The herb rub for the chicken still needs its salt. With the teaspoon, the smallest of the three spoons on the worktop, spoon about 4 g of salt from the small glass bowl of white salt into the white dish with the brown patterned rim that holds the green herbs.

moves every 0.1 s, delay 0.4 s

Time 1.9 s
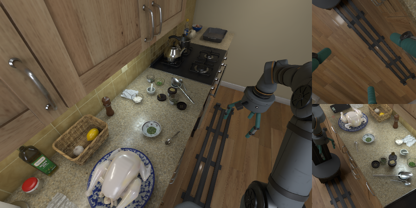C546 R600644356500600500412500547128e585552301

hold
R500503500
R500509500e500509500
R500518500e500518500
R500524500e500522500
R500525500e500522501
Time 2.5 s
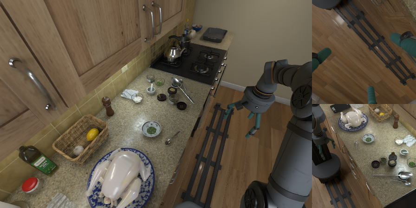C546 R600645356500600500412500547128e585551302

R500523500e500522500
R500521500e500521500
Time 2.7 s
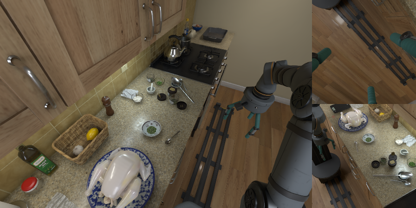C546 R600645356500600500412500547128e585552302

R500518500e500520499
R500511500e500516498
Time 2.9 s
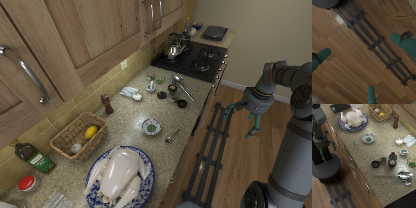C546 R600646356500600500412500547128e585552302

hold
hold
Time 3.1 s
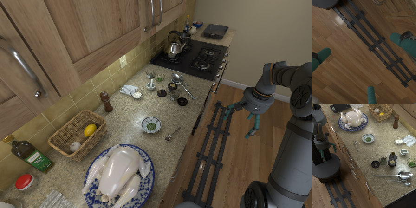C546 R600646356500600500412500547128e585552302

hold
hold
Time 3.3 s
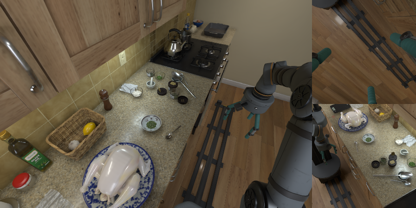C546 R600644356500600500412500547128e585551301

hold
R494502502500494500478
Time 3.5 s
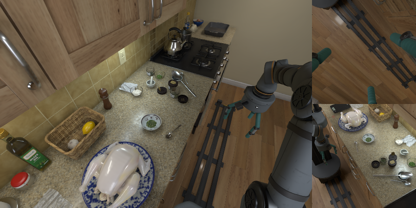C546 R600644356500600500412500547128e585552301

R487504503499487500460
R478507506498479500460
R471509508498472500460
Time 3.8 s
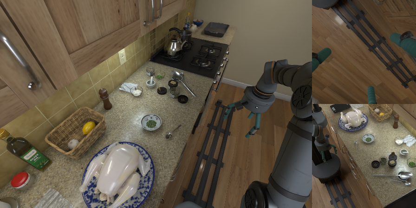C546 R600644356500600500412500547128e585552301

R466511510499467499460
R464510510499465499460
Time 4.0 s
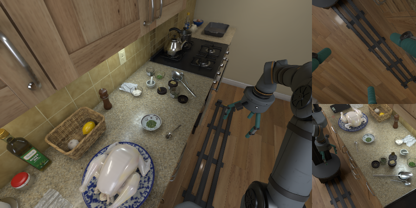C546 R598645357500600500408500538124e584552302

R464510509498465499460
R464509510498464499460
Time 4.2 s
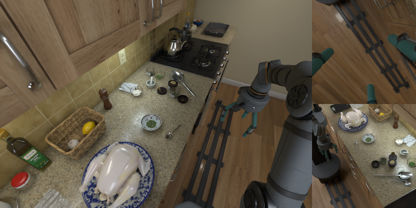C546 R592647358501600498402501518108e581553305

R464509510499465499460
R463508510499465499460
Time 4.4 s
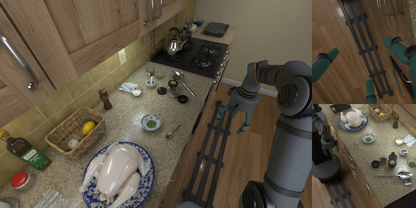C546 R586649360502600498400502498094e577553307

R464507509499464498463
R464506509500464498500
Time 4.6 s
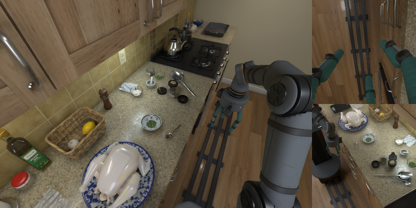C546 R578651362504600497404503472076e573555310

R464506510500465498500
R464506510500465498500
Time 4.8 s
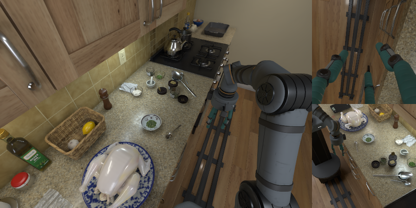C546 R568653364506600497419503441054e568556312

R464506509500465498500
R464505509501465499500
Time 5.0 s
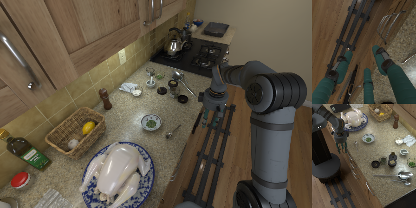C546 R562654366508600498433504426040e563557314

R466504509501466499500
R469503508501469499500
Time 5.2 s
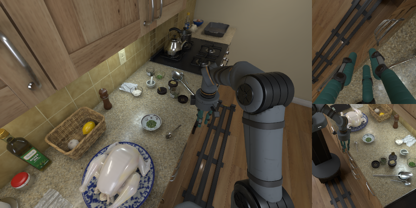C546 R554656368510600500456505411026e557558315

R476502506501476499500
R484502504501484500500
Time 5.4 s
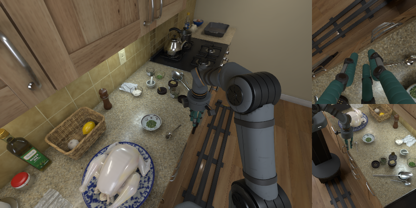C546 R546657370511599503481505402026e553559316

R493501502501492500500
hold
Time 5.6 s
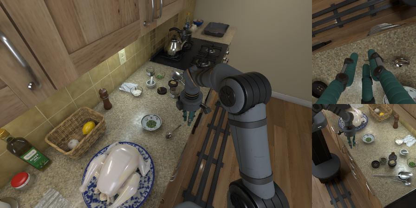C546 R538658372511599506506506400026e549560317

hold
R499507500
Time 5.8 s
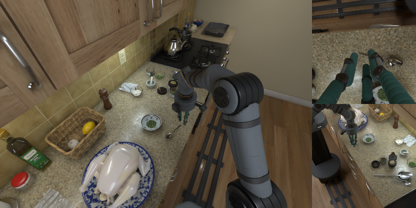C546 R533658373510599509525506403026e547560316

R496514500
R493523501
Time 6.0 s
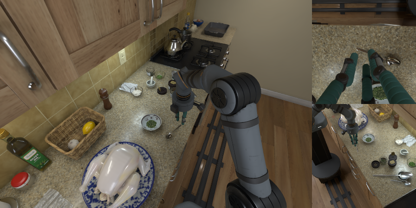C546 R532658373510599510527507404026e546560316

R491528501
R493525500
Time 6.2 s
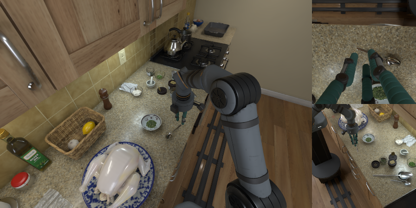C546 R532659373510599510527507404026e546560317

R495517500
R498508500
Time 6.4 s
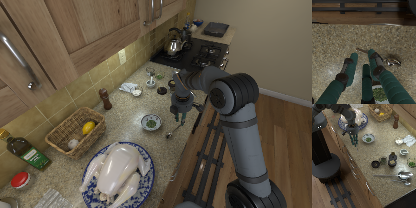C546 R531662373510599510527507404026e545562319

R499502500500499500500
hold
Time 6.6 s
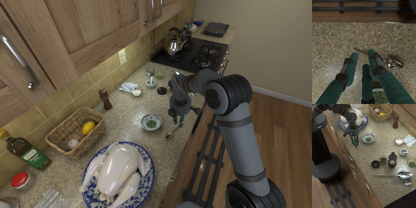C546 R529669373510599510527507404026e543565321

R500500500
R500501500
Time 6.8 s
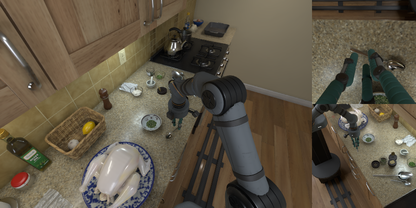C546 R528672373510599510527507404026e542566321

R500505500
R500509500
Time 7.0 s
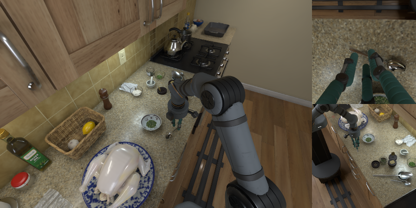C546 R528672373510599510527507404026e542566321

R500511500
R500510500
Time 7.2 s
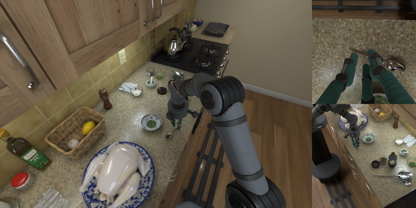C546 R528673373510599510527507404026e542566321

R500508500
R500507500
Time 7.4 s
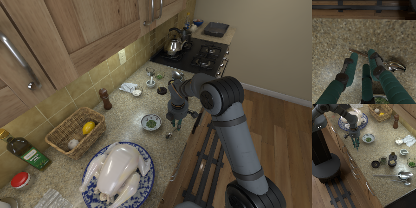C546 R528674373510599510528507404026e542567322

R500504500
R500502500
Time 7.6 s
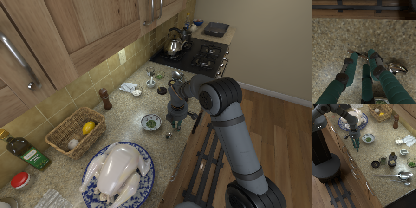C546 R528677373510599510527507404026e542568323

hold
hold
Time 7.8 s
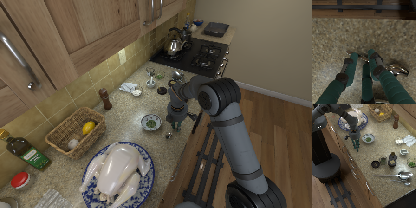C546 R528678373510599510527507404025e541569324

hold
R500502500500501500475
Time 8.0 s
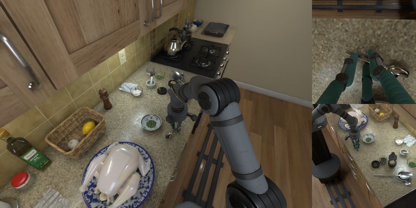C546 R528678373510599510527507404025e541569324

hold
hold
hold
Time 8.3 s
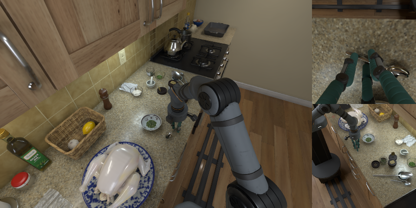C546 R528678373510599510527507404025e542569324

hold
hold
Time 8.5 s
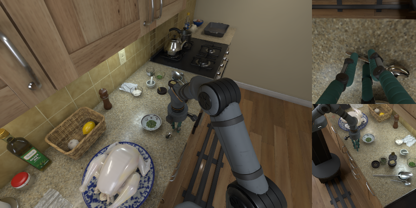C546 R528678373510599510527507404018e542569323

hold
hold
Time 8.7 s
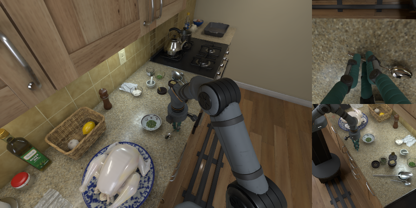C546 R528678373510599510527507404011e542569323

hold
hold
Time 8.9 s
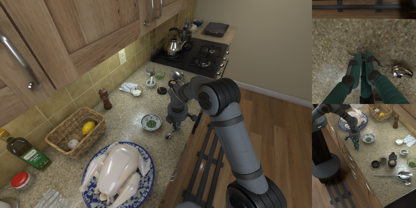C546 R528678373510599510527507404010e542569324

R500496500
R500490500
R500481500
R500474499
R500471500
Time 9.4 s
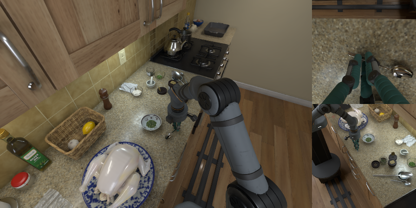C546 R528678373510599510527507404010e542569323

R500473500
R499480500
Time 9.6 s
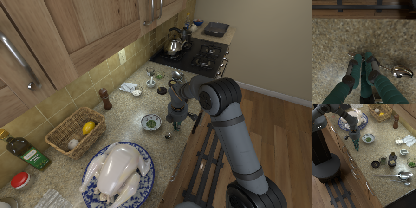C546 R528674373510599510527507404010e542567322

R499487500
R500493500
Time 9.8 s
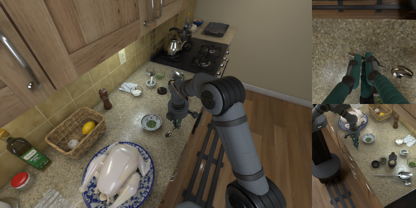C546 R528669373509599510527507404010e543564320

hold
hold
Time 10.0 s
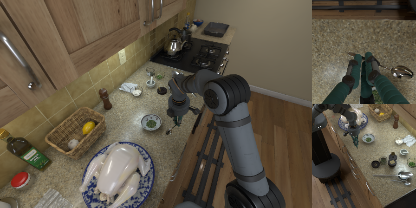C546 R528664373510599510527507404010e544562318

hold
hold
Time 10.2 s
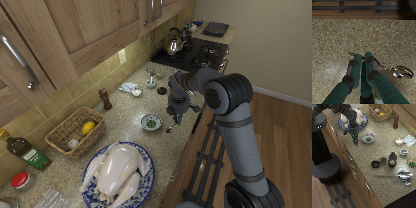C546 R528661373510599510527507404010e544561318

B502500503
B505500507
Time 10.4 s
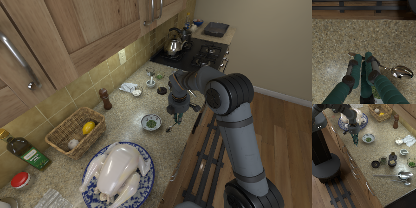C546 R528661373510599510527507404010e544561318

R500501501 B509500513
B513500518
B518499523
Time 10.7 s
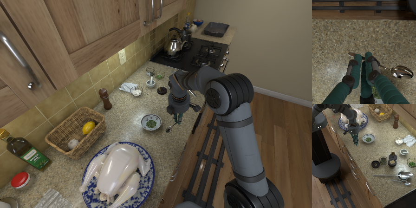C546 R528661373510599510527507404010e544561318

B522499528
B525499533
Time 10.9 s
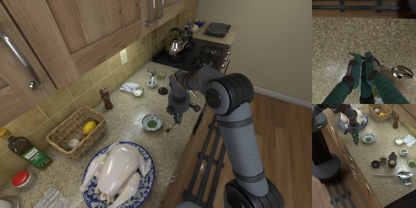C546 R528661373510599510527507404010e544561318

B529497538
B534496542
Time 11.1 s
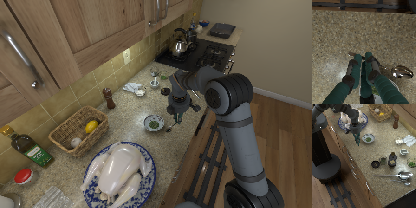C546 R528661373510599510527507404010e544561317

B538495546
B542493550
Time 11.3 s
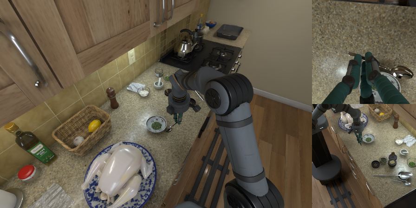C546 R528661373510599510527507404010e544561316

B546490554
B550487558
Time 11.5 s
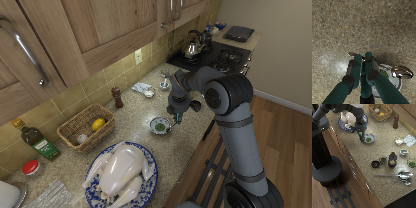C546 R528661373510599510527507404010e544561318

B553485561
B556481563
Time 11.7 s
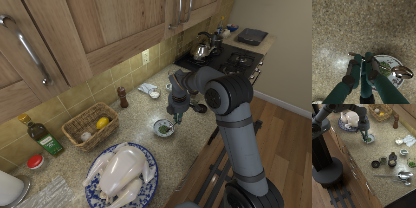C546 R528661373510599510527507404010e544561318

B557476566
B559472568
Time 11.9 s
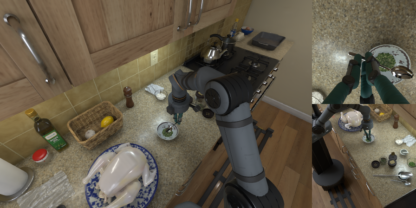C546 R528661373510599510527507404010e543561316

B561468570
B561464571
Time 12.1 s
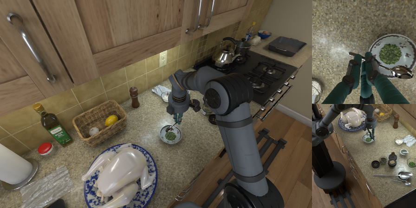C546 R528661373510599510527507404010e543561316

B560460572
B558456573
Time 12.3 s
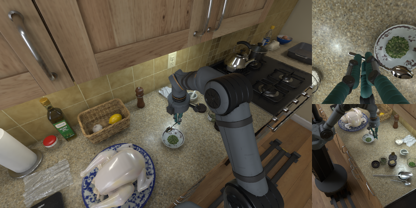C546 R528661373510599510527507404010e543561318

B556452574
B554449573
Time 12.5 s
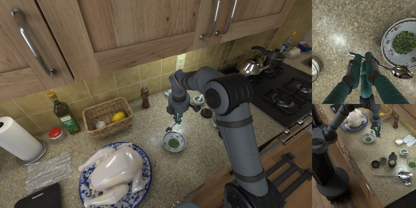C546 R528661373510599510527507404010e543561318

B550447572
B546445572
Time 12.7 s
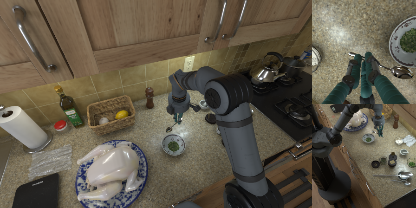C546 R528661373510599510527507404010e542561317

B542445571
B537444569
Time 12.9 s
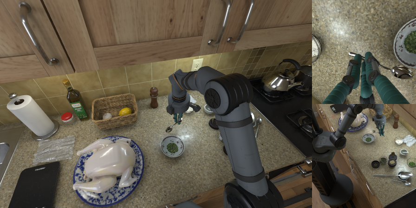C546 R528661373510599510527507404010e542561317

B532445567
B529446564
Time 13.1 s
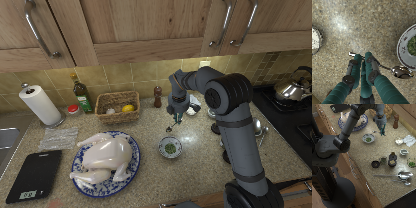C546 R528661373510599510527507404010e543561318

B524448562
B520451559
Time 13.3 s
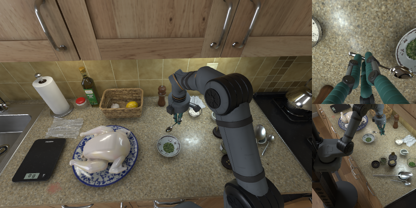C546 R528661373510599510527507404010e542561318

B516454555
B512457551
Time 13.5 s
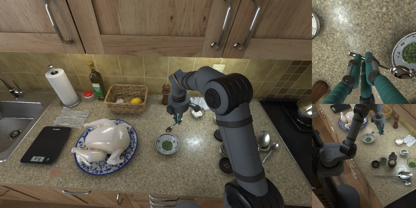C546 R528661373510599510527507404010e542561318

B510461548
B508464544
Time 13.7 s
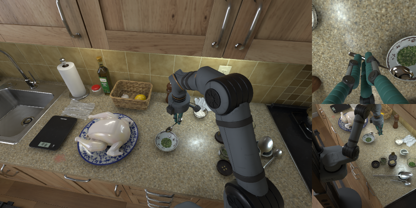C546 R528661373510599510527507404010e543561318

B506468539
B504473535
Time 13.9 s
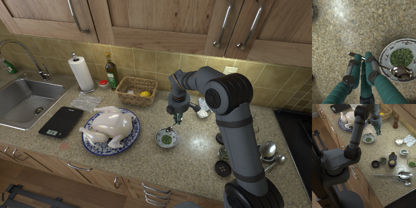C546 R528661373510599510527507404010e543561318

B502478530
B502481525
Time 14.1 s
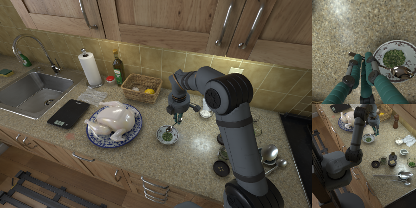C546 R528661373510599510527507404010e543561318

B501485520
B500489515
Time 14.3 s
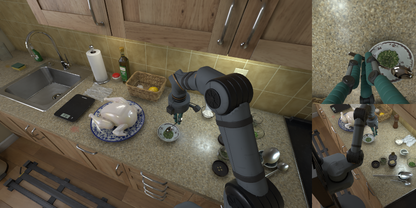C546 R528661373510599510527507404010e543561318

B501493509
B500497504
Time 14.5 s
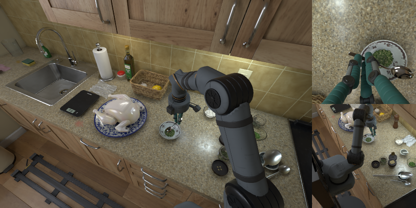C546 R528661373510599510527507404010e544561318

hold
hold
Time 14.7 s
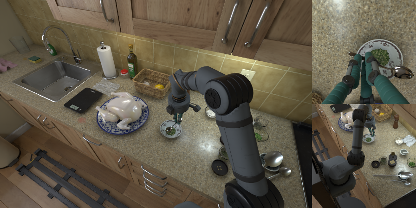C546 R528661373510599510527507404010e543561318

hold
hold
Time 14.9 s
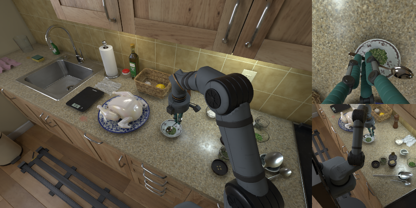C546 R528661373510599510527507404010e543561318

R506499503501501499500
R514498506502502498500
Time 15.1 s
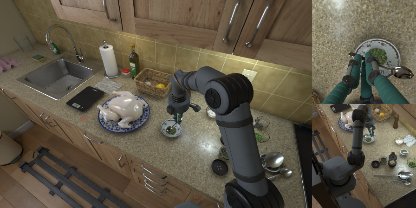C546 R528661373510599510527507404010e544561318

R524496510503503497500
R533494514504504496500
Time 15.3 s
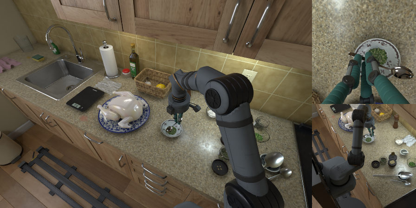C546 R528661373510599510527507404010e543561318

R541491517504505495500
R546490519505506494500
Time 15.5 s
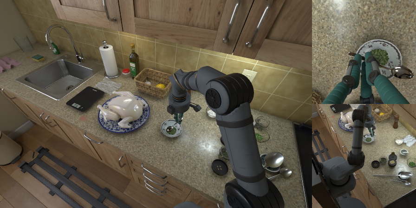C546 R531661375511599511525508404010e545561318

R548490520506507493500
R547490521506506492500
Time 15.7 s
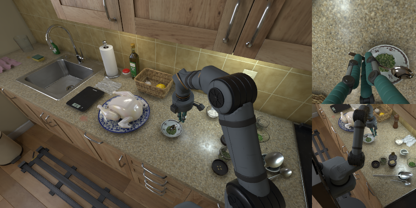C546 R540659379515598514522511403010e547561318

R546490520505506492500
R546491520505506493500
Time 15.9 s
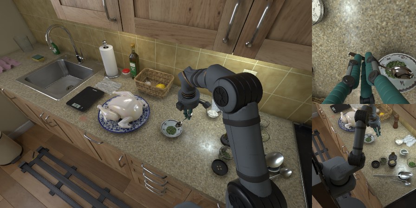C546 R548657382519597516519513403010e551561319

R546493520505507493500
R546494520505507492500
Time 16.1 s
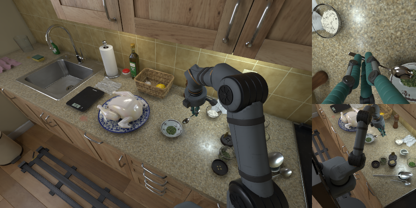C546 R561655388527594520514517402010e554561320

R545495520505506492500
R544495520505506492500
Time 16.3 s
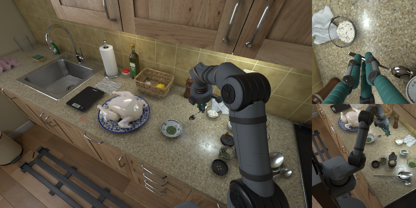C546 R568653391531593521511519402010e557562321

R544496520505506492500
R543497519504506492500
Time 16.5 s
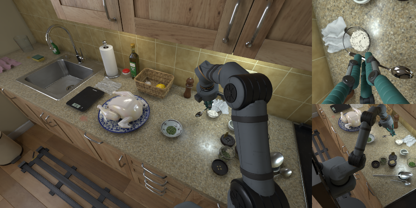C546 R578652395537590522507521403010e559565324

R538499518504505492500
R532501515503504493500
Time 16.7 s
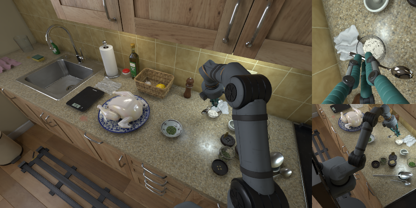C546 R588651400543587523503524403010e562567326

R522504511502503495500
R513505507502502497500
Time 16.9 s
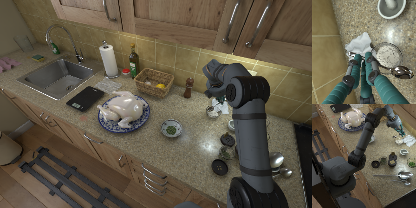C546 R598650404549584524500527404010e564571330

R505504503
R501501501
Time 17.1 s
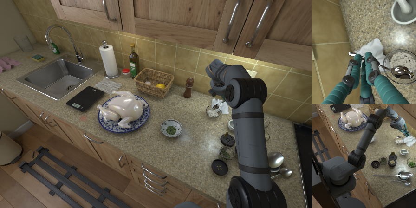C546 R605650407554581524498529404010e566575333

hold
hold
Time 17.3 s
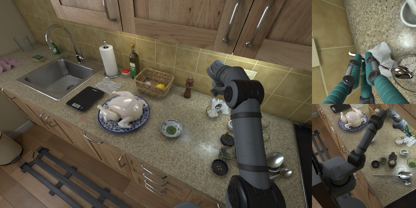C546 R609652409557579524497531405010e567577334

R498502499501500496500
R497503499503501492500
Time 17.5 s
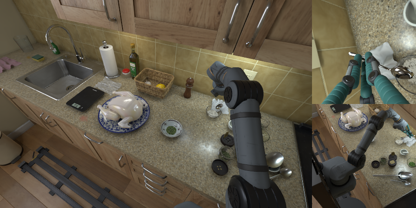C546 R609652409557579524498531405010e567578334

R494505498505501489500
R492507498506501488500
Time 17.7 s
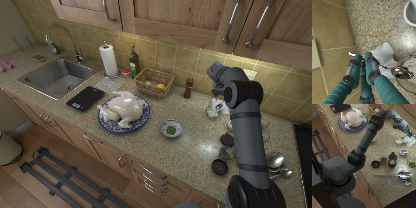C546 R609652409557579524497531405010e567578334

R492509499505501489500
R494511500504501492500
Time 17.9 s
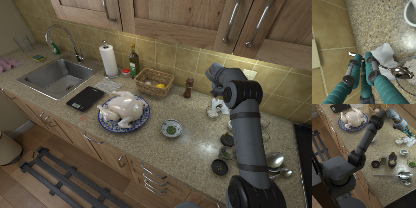C546 R608653409563573526499534406010e565577334

R496513500502500496500
R498513498
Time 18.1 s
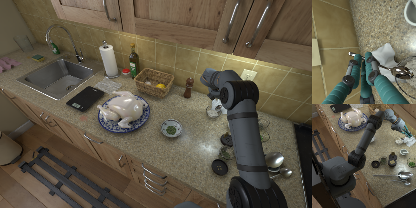C546 R606655409569566529502538408010e562578334

R498511498
R497510498499500503500
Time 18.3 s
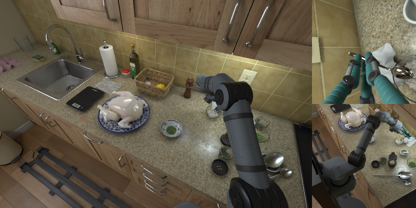C546 R605656409572562530503540409010e559581335

R496509498497500507500
R497508498496500509500
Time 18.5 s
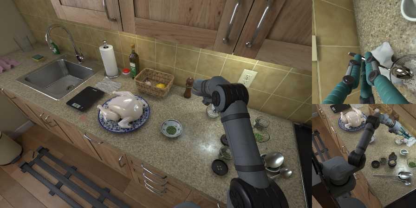C546 R605660408573561531504541409010e558582336

R496507498496500510500
R495506498496500509500
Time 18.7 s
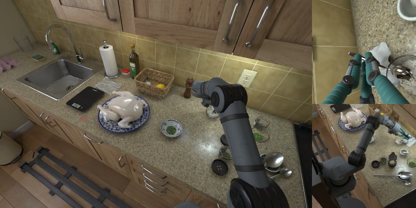C546 R604662408572563530503540409010e558583336

R494505499496500509500
R494505499496500510500
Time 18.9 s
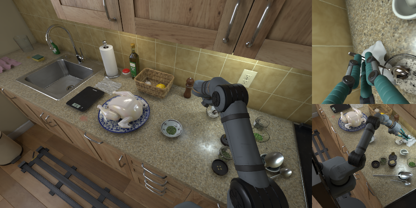C546 R603663407568568528501537407010e560582336

R498504499496500512500
R501502500495500513500
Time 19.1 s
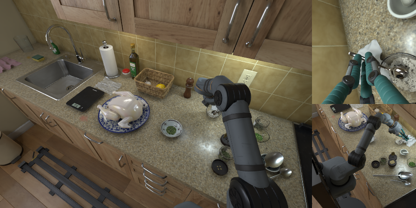C546 R602665407563573526498535406010e561582336

R503500501495500513500
R502499502496500511500
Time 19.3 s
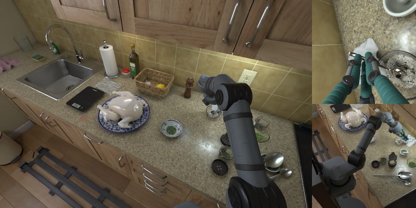C546 R601666407557579523496531405010e562581336

R502496502497500508500
R502492501498500506500
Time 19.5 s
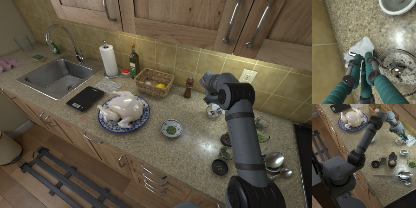C546 R601666407547586519492526404010e565582337

R503488501
R504485502
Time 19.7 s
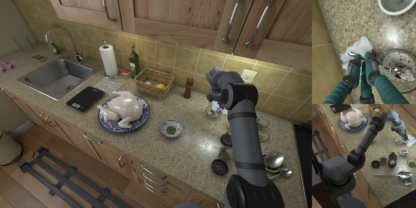C546 R602666407542589517490523403010e568583338

R505485502
R505489501
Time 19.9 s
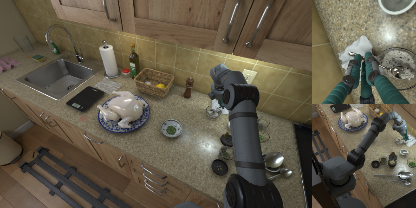C546 R602665407538591515489521403010e570584338

R504494500
hold
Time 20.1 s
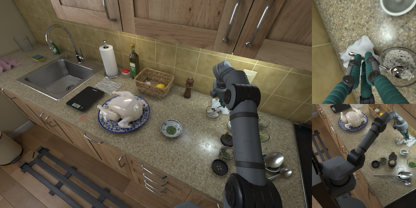C546 R603660408537592515489521403010e570584338

hold
hold
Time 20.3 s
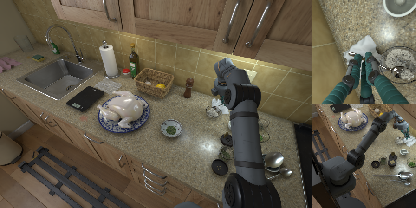C546 R604658408537592515489521403010e571584338

hold
hold
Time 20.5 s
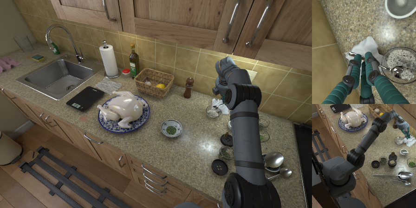C546 R605658408537591515489521403010e571584338

hold
R502500499500503500500
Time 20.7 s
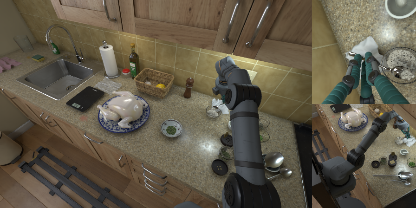C546 R605658408537591515489521403010e571584338

R505500497501507500500
R507501495502511499500
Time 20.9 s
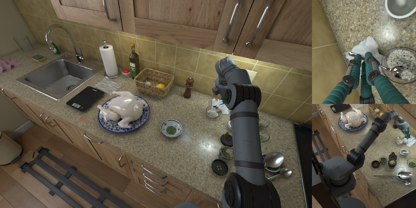C546 R605658408537591515489521403010e571584338

R508501493503514498500
R507501493503514497500
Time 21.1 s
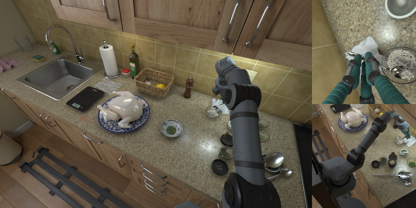C546 R605658408538591514486521403010e571584338

R505500493502513495500
R503500492502513494500
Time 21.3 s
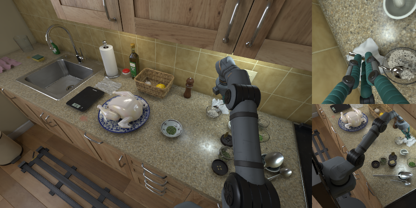C546 R606658407539591513480522405010e571585339

R501500492503513492500
R499500492502511491500
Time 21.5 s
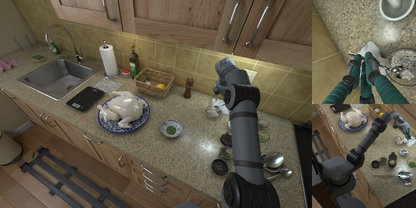C546 R608659405542590511470525408010e570585339

R498500493501510489500
R497500494501509488500
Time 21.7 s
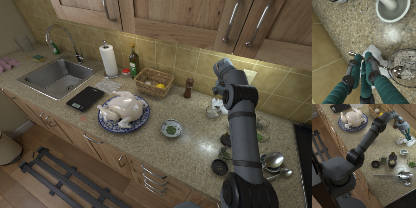C546 R609659404547588508462528412010e569585339

R495501495501508488500
R495503496500506489500
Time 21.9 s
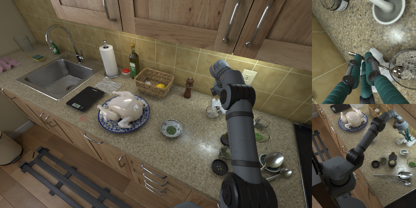C546 R609658402555583505456534417010e566585340

R496506498499503490500
R497509500499501493500
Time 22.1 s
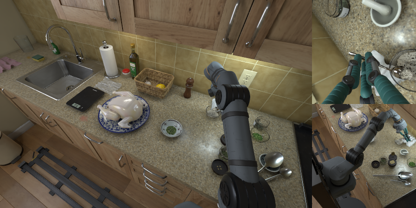C546 R608659401561579503454538419010e562587341

R497510501499500496500
R496509500500500499500
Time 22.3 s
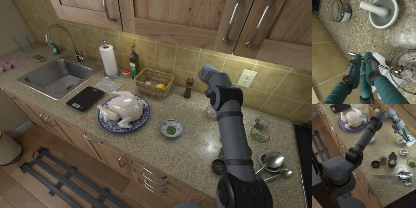C546 R607659400569573499454543422010e558590343

R495508501501500502500
R494506501501500505500
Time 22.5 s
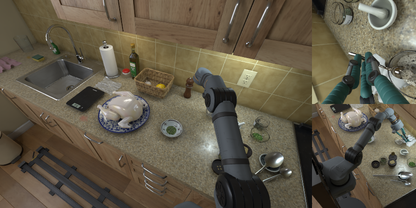C546 R606661400572570499456544422010e556594344

R494504501501500507500
R494503501501500509500
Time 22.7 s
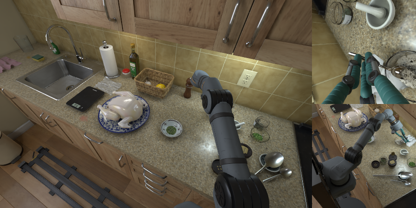C546 R606663400573569498456545422010e555595344

R496504501502500511500
R499503500502500512500
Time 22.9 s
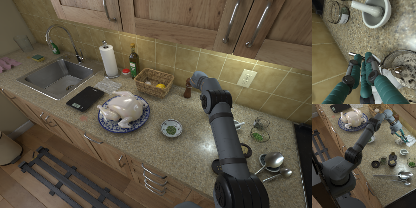C546 R604665400570571499455544422010e555595344

R501502500502500514500
R503501500502500514500
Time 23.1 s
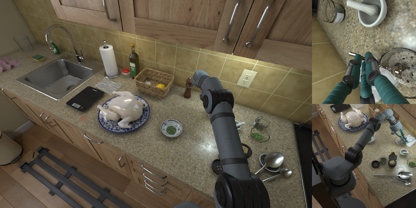C546 R603665400566575499452541423010e556594344

R504499499503500514500
R505498499503500513500
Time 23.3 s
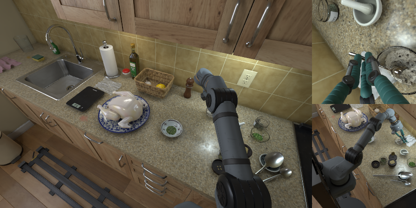C546 R603666400559581500448538423010e559591343

R505498499502500513500
R505497499502500513500
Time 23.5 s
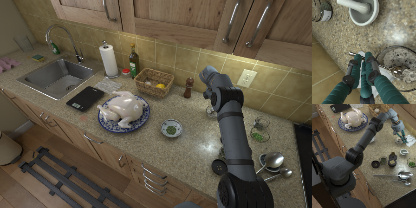C546 R603666400548588502444532424010e564589342

R506496499502500512500
R507495499502500510500
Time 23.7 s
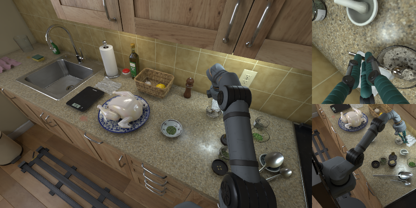C546 R604666400539592504441528424010e568587340

R506496499502500508500
hold
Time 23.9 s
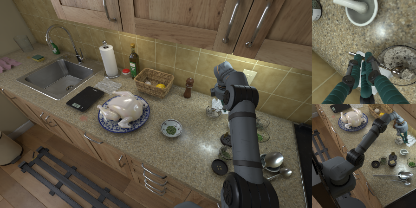C546 R605665400532595504439524425010e573586339

hold
R500500500
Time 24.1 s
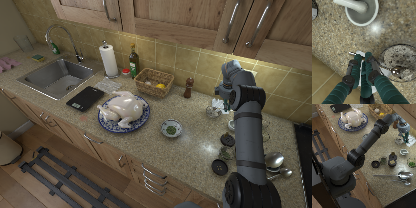C546 R607664400525597506437521425010e577586338

hold
hold
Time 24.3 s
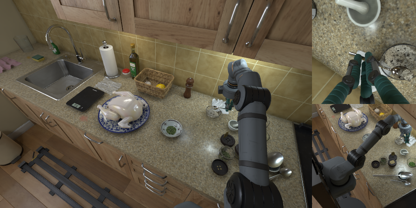C546 R607664400521598507436519425010e579585337

R501499502499496499500
R502498505499492498500
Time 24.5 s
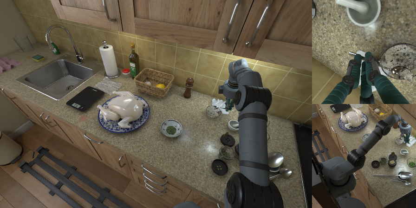C546 R607664400521597507437519425010e579585337

R503497507499488496500
R504496509498485495500
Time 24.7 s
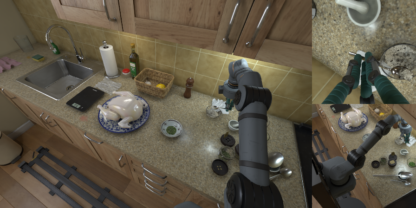C546 R607664400521597507437519425010e579585337

R503496510498484494500
R502496510498483494500
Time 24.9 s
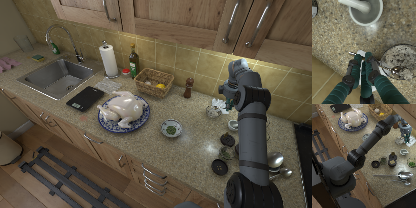C546 R608663400522597507441519421010e579587338

R500496511499483493500
R499496511500483493500
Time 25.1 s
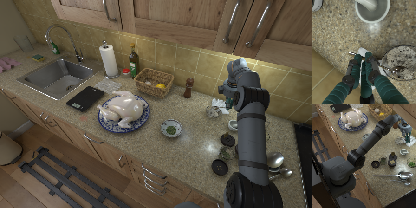C546 R609662403526596509454520413010e578588338

R498496510500483493500
R498496510500484493500
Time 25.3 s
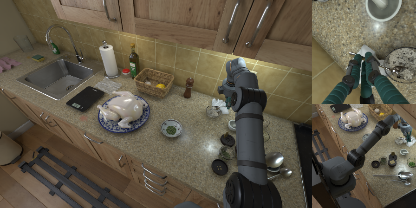C546 R609661405529595511467521408010e577588339

R497496510500484493500
R495497510501484493500
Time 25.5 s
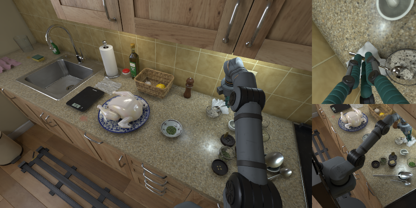C546 R609661407533593515480522404010e576587338

R494497509502484492500
R493497509502484492500
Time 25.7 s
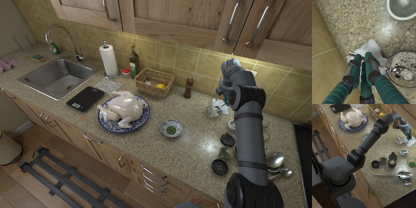C546 R608660410536591519493523403010e575585338

R492497509502484493500
R492498508502484492500e499491489
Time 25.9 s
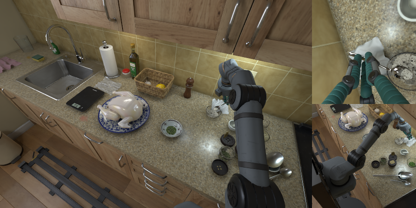C546 R607659411538590523503523403010e573582336

R491499507503484492500
R491500506504484493500
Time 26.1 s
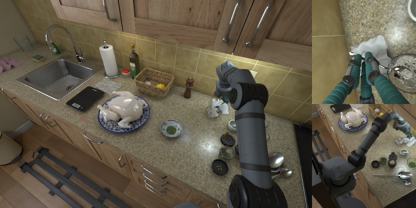C546 R606659413540587529517524404010e572579335

R491500505505485493500
R491502503506486493500
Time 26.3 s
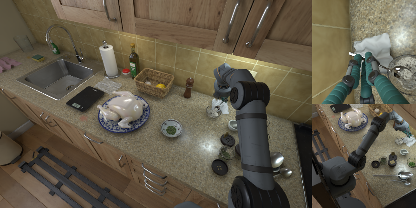C546 R604658415541584536530524408010e572577332

R493505501506491494500
R495508498506496496500
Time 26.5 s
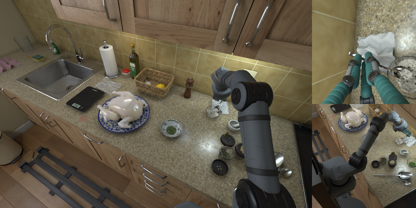C546 R602658417541580543542525413010e572575330

R497510498505498497500
R498510498503499498500
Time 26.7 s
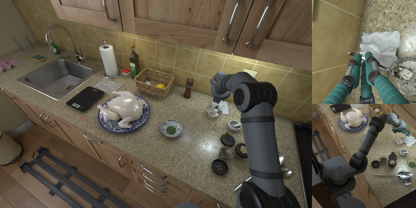C546 R600659417541576551553526419010e572574327

R499509496500500500500
R498508496498500502500
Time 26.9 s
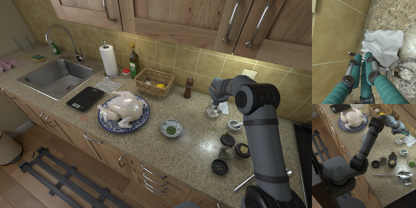C546 R598661417541571557557528423010e572575326

R498507494496500503500
R497505494494500503500
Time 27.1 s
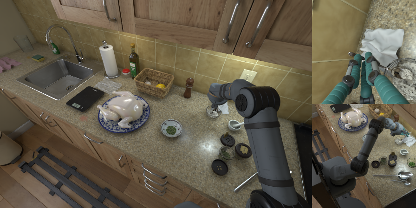C546 R598663416542570558558529424010e572577325

R497504495492500504500
R498504496490501505500
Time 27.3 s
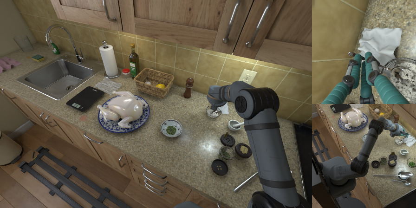C546 R597665415540572557557528423010e573577325

R500503499488501505500
R500500502488500506500
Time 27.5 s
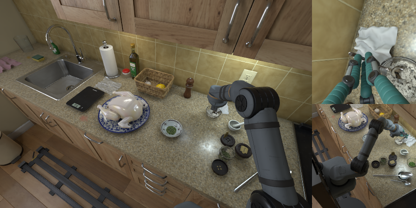C546 R597666414539574554557527422010e572576326

R500499502489499506500
R500498502491499505500
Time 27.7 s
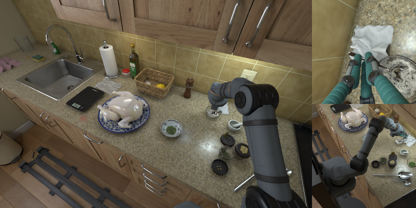C546 R597667413536581547555522420010e572575328

R501495502494500504500
R500492503496500502500
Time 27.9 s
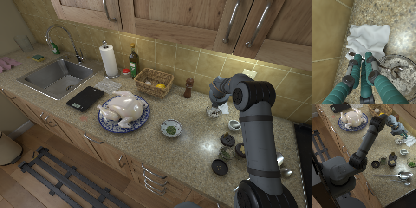C546 R597667414533585541554518418010e572575331

R501488503498499501500
R502485504
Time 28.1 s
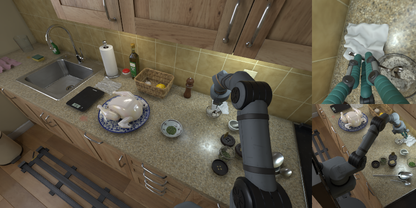C546 R597666414529590534554514417010e572578334

R503486504
R502489504
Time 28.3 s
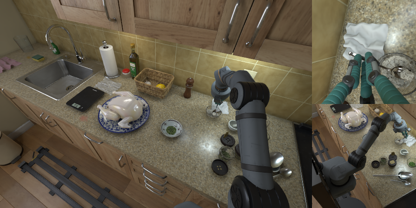C546 R597664415528591532554512417010e572580335

R501494503
hold
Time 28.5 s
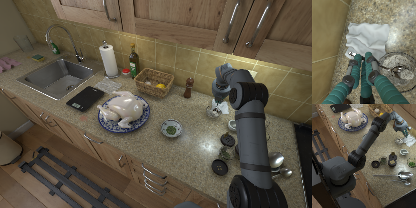C546 R598660416527591531554512417010e572580335

hold
hold
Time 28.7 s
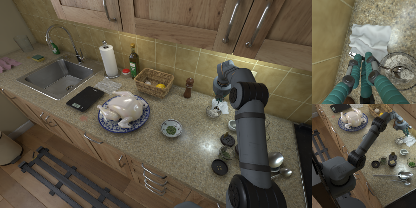C546 R598658417527591531554512417010e572580335

hold
hold
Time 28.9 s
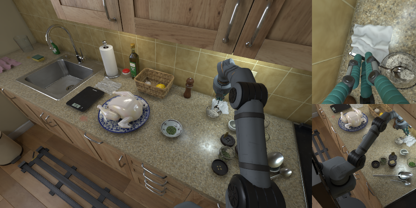C546 R598658417528591531554512417010e572580335

R496500498499501500500
R492501496499503501500
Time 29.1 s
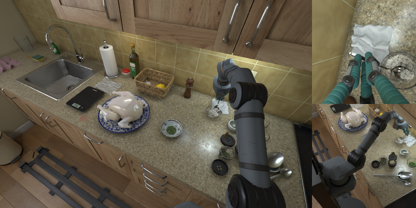C546 R598658417528591531554512417010e572580336

R487501493500505501500
R482501489499506501500
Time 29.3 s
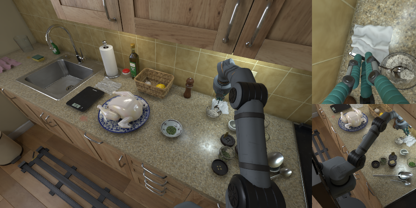C546 R598658417528591531554512417010e572580335

R476500486499507502500
R472501484499508503500
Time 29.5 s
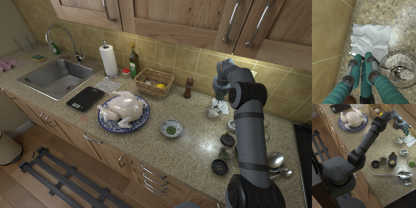C546 R596658415528591530552512415010e571580335

R470501482499509502500
R469501481498510502500
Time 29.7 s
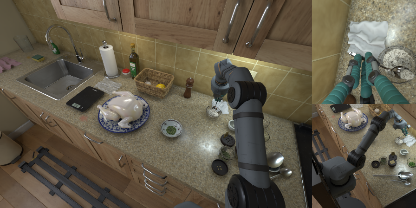C546 R593659414528591529549512413010e569578335

R468502481498510503500
R469502481499510503500
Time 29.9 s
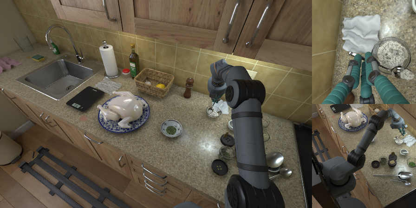C546 R585659409528592526541513410010e566575333

R468502481499510503500
R468502480499510503500
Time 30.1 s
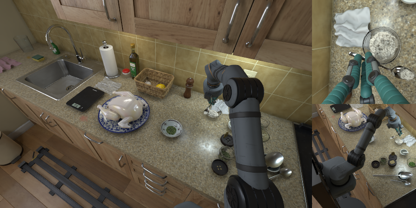C546 R578659405529593523534513407010e562572332

R468504480499510503500
R468505480500509503500
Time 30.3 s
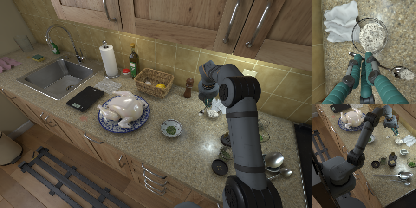C546 R571659401528594521527514405010e558570330

R469505480500509503500
R470503481500509503500
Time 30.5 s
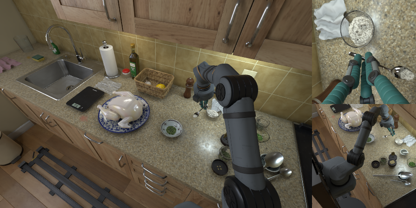C546 R566660398528594519521514403010e554569329

R473503483499508502500
R477502486499507502500
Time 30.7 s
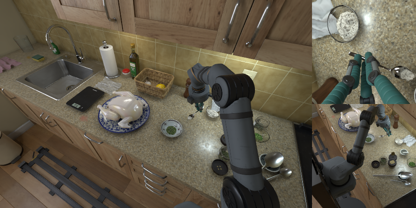C546 R557661392527595517512514402010e551567327

R484502490500505502500
R490501493500503501500
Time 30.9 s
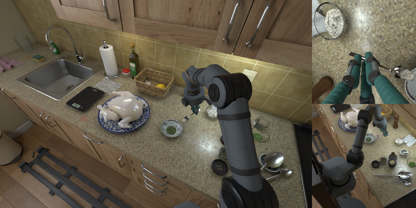C546 R553662389526595516507515401010e547565326

R495500497
R498500499
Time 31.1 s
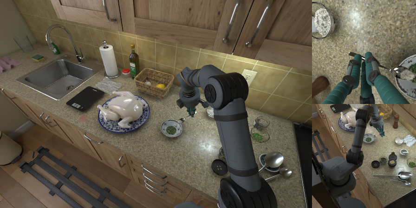C546 R547662386526596514501514401010e545565325

hold
hold
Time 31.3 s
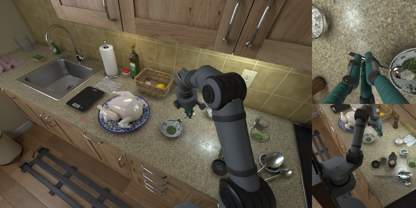C546 R545662384525596514498515401010e543564324

R500499500501500497500
R499498500503500494500
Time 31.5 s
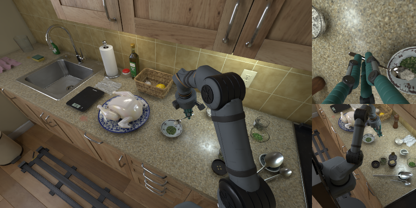C546 R544662384526596514498514401010e543564324

R497497499506500490500
R496496498507500487500
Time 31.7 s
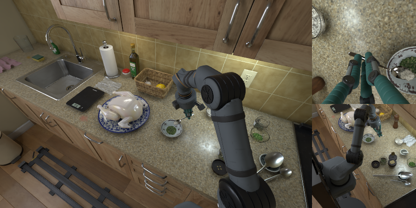C546 R545662384526596514498515401010e543564324

R494495497508500485500
R494494497508500484500
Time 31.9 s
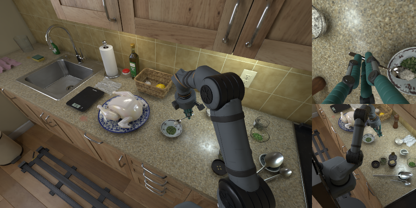C546 R544662384529594515499516401010e541564323

R493493497508500484500
R493492497508500485500
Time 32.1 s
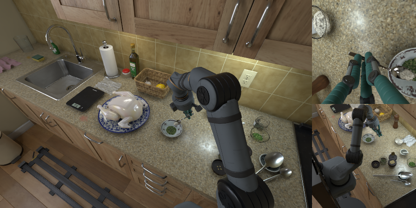C546 R543661383540589522501523403010e537564322

R492491496508500485500
R492490496508500485500
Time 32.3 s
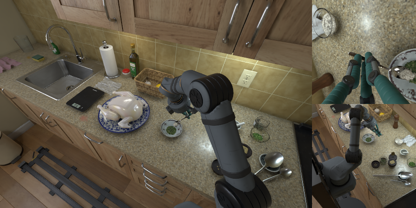C546 R542660382550582527504529404010e531564321

R491490495508500484500
R490491495508500484500
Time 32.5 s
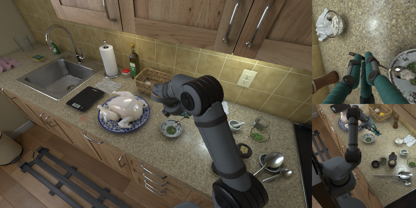C546 R541658382557576531507533406010e525566320

R489492495508500485500
R489492494508500485500
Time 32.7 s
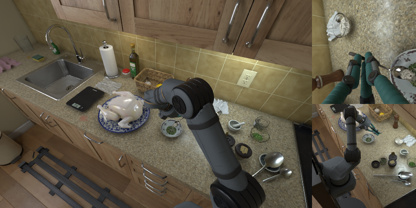C546 R539656381565567536511538408010e519568319

R489493494508500485500
R488493494507500486500
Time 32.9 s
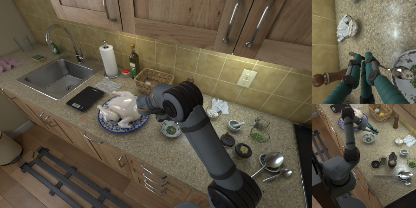C546 R537654380572557540516542411010e513571319

R490495495506500489500
R493497496504500492500
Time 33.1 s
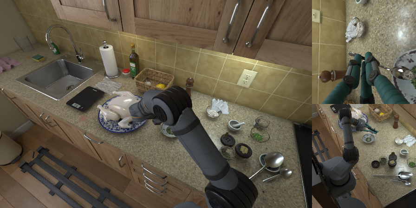C546 R534653378578546543521546413010e506575318

R498498498502501495500
R500499499501500498500
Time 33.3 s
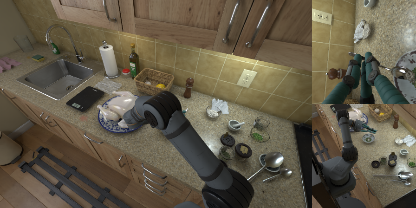C546 R532651377582535545526548416010e500580318

hold
hold
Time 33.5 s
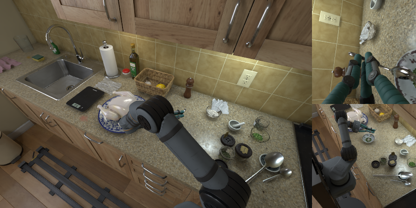C546 R530650376584527546529549418010e496583318

hold
hold
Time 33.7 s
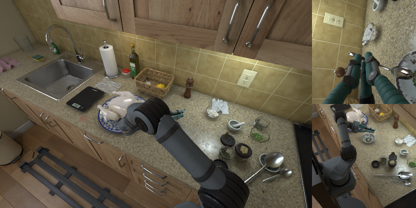C546 R530650376584526547530550418010e496584318

R503497501498502505500
R506494501495503510500
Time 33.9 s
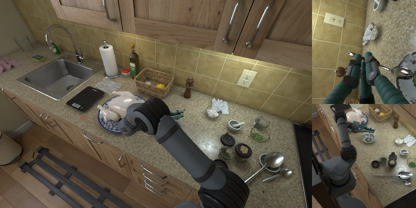C546 R530650376584526547530550418010e496584318

R510492499493506516500
R511491496492510521500
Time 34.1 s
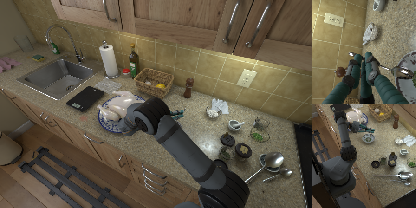C546 R530650376584527546529549418010e496584318

R506493489492515522500
R501496481493519521500
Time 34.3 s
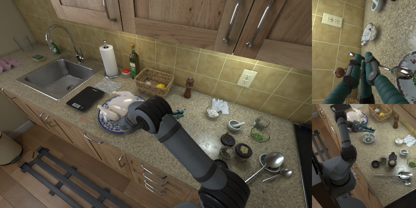C546 R532648376583537542522548415010e499579318

R495499475496522518500
R492501471498524516500
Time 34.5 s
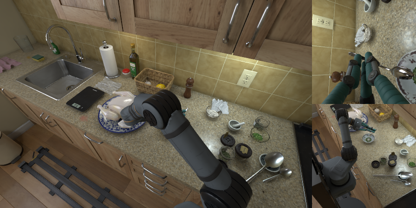C546 R533647376580549535511546412010e506572317

R490505468499525516500
R489510466500525517500
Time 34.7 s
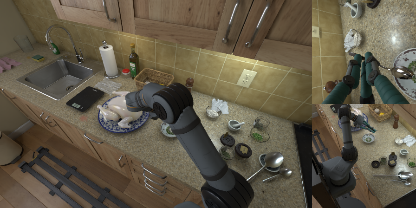C546 R534646372575563521491541409010e511568318

R488514465502524518500
R485518464503524518500
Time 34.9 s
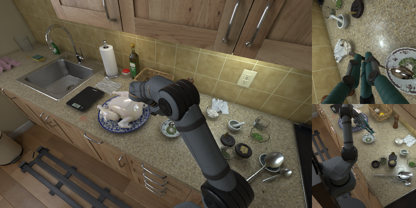C546 R532646365569572507470537412010e514566318

R482522464505524518500
R480524465506523517500
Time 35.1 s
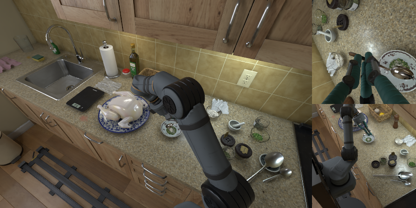C546 R530648358559580495450532419010e518564318

R481524469506520515500
R482525475506517513500
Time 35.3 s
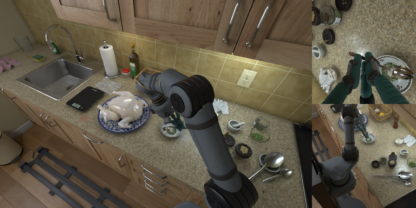C546 R526653348543589487429524434010e523561316

R485526480505514510500
R488527485504511507500
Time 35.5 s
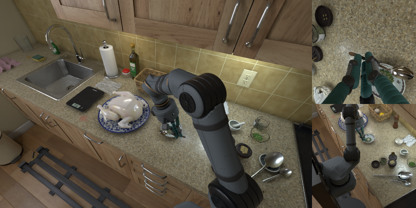C546 R522657343533593485419520444010e528558312

R490526488504509505500
R492524491503507504500
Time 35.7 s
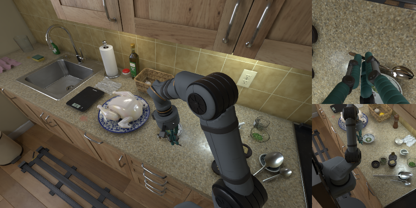C546 R518662337522597486411514456010e531556309

R496518495502504503500
R498512498
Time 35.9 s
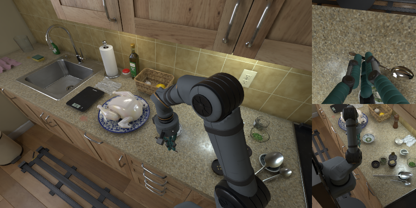C546 R515668334515598488407510464010e532556308

R500509499
R500508500
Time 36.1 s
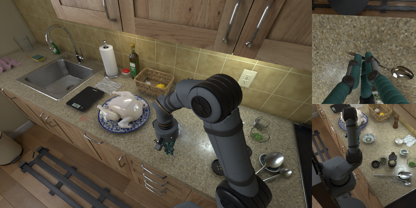C546 R513674332511599490405508471010e531557309

hold
hold
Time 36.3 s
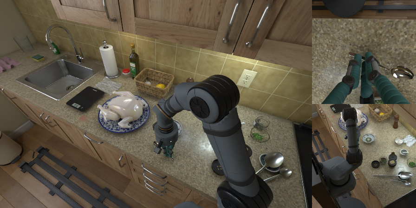C546 R513677331510599490404507471010e530558309

hold
R500500499500500500526
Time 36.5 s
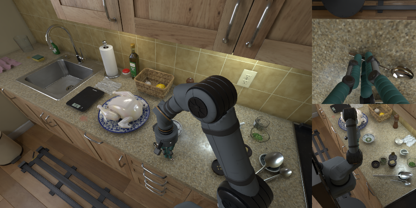C546 R513678331510599490405507471010e530559310

hold
R500500500
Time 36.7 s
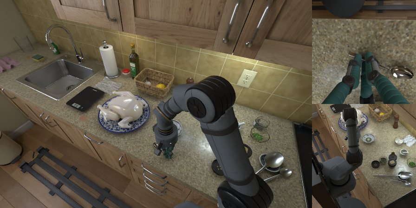C546 R513678331510599490405507471010e530559310

hold
hold
hold
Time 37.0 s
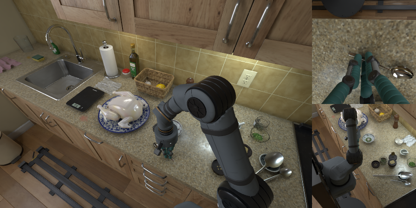C546 R513678331510599490405507471013e530559310

R500498500
R500492500
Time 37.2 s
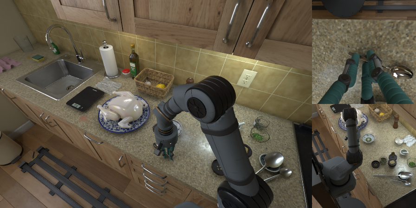C546 R513678331510599490405507471031e530559310

R500485500500500500507
R500478500
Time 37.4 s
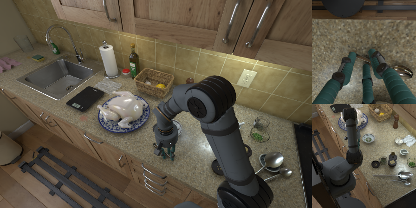C546 R513678331510599490405507471034e530559310

R501472499500500500538
R501465498
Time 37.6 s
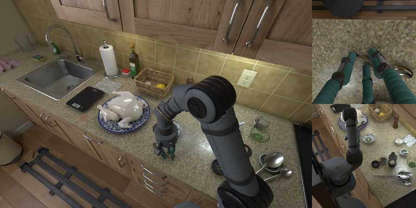C546 R513677331510599490405507471036e530558309

R501463496500500500540
R501466494500500500540
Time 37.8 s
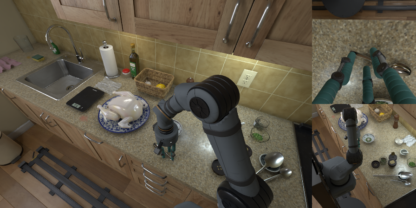C546 R513672331510599490405507471039e532555307

R501473494500500499540
R501481495499500499540
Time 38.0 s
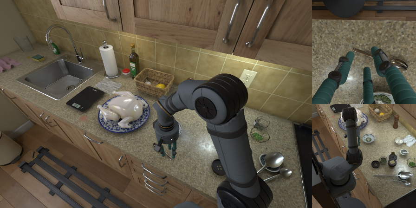C546 R513664331510599490404507471055e535552303

R501489496499500500540
R501496498499500500538
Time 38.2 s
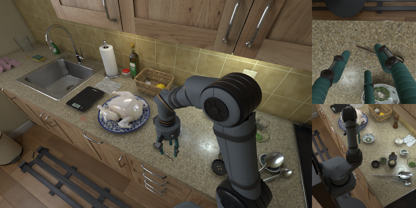C546 R514658330509599491404506471068e538549299

hold
hold
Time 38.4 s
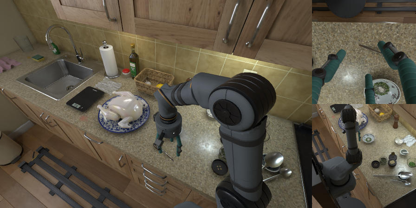C546 R514653329510599491404507471086e539548297

hold
hold
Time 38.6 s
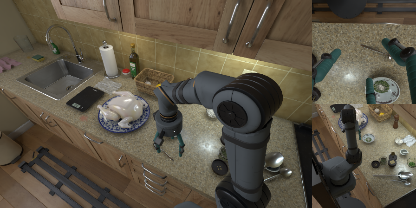C546 R514651328510599491404506471104e540547296

hold
hold
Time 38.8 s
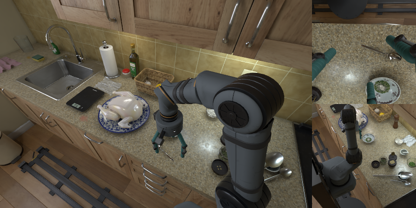C546 R514651328510599490404507471122e540547296

hold
hold
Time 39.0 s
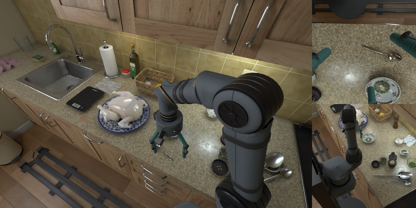C546 R514651328510599490404507471128e540547296

hold
hold
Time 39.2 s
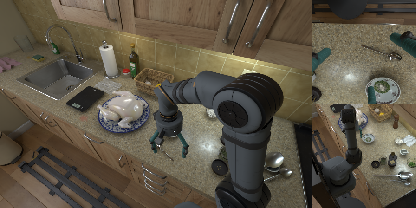C546 R514651328510599490404507471128e540547296

hold
hold
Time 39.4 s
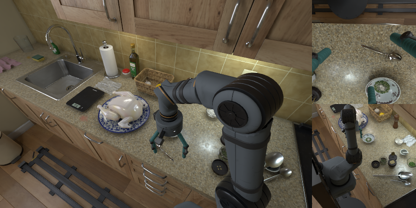C546 R514651328510599490404507471128e540547296

hold
hold
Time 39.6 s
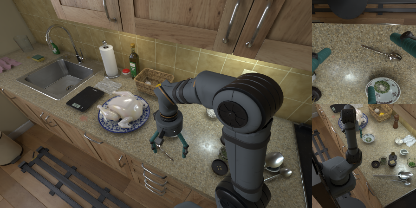C546 R514651328510599490404507471128e540547296

hold
hold
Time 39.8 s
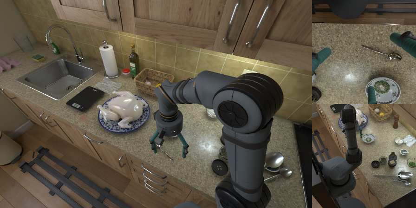C546 R514651328510599490404507471128e540547296

done
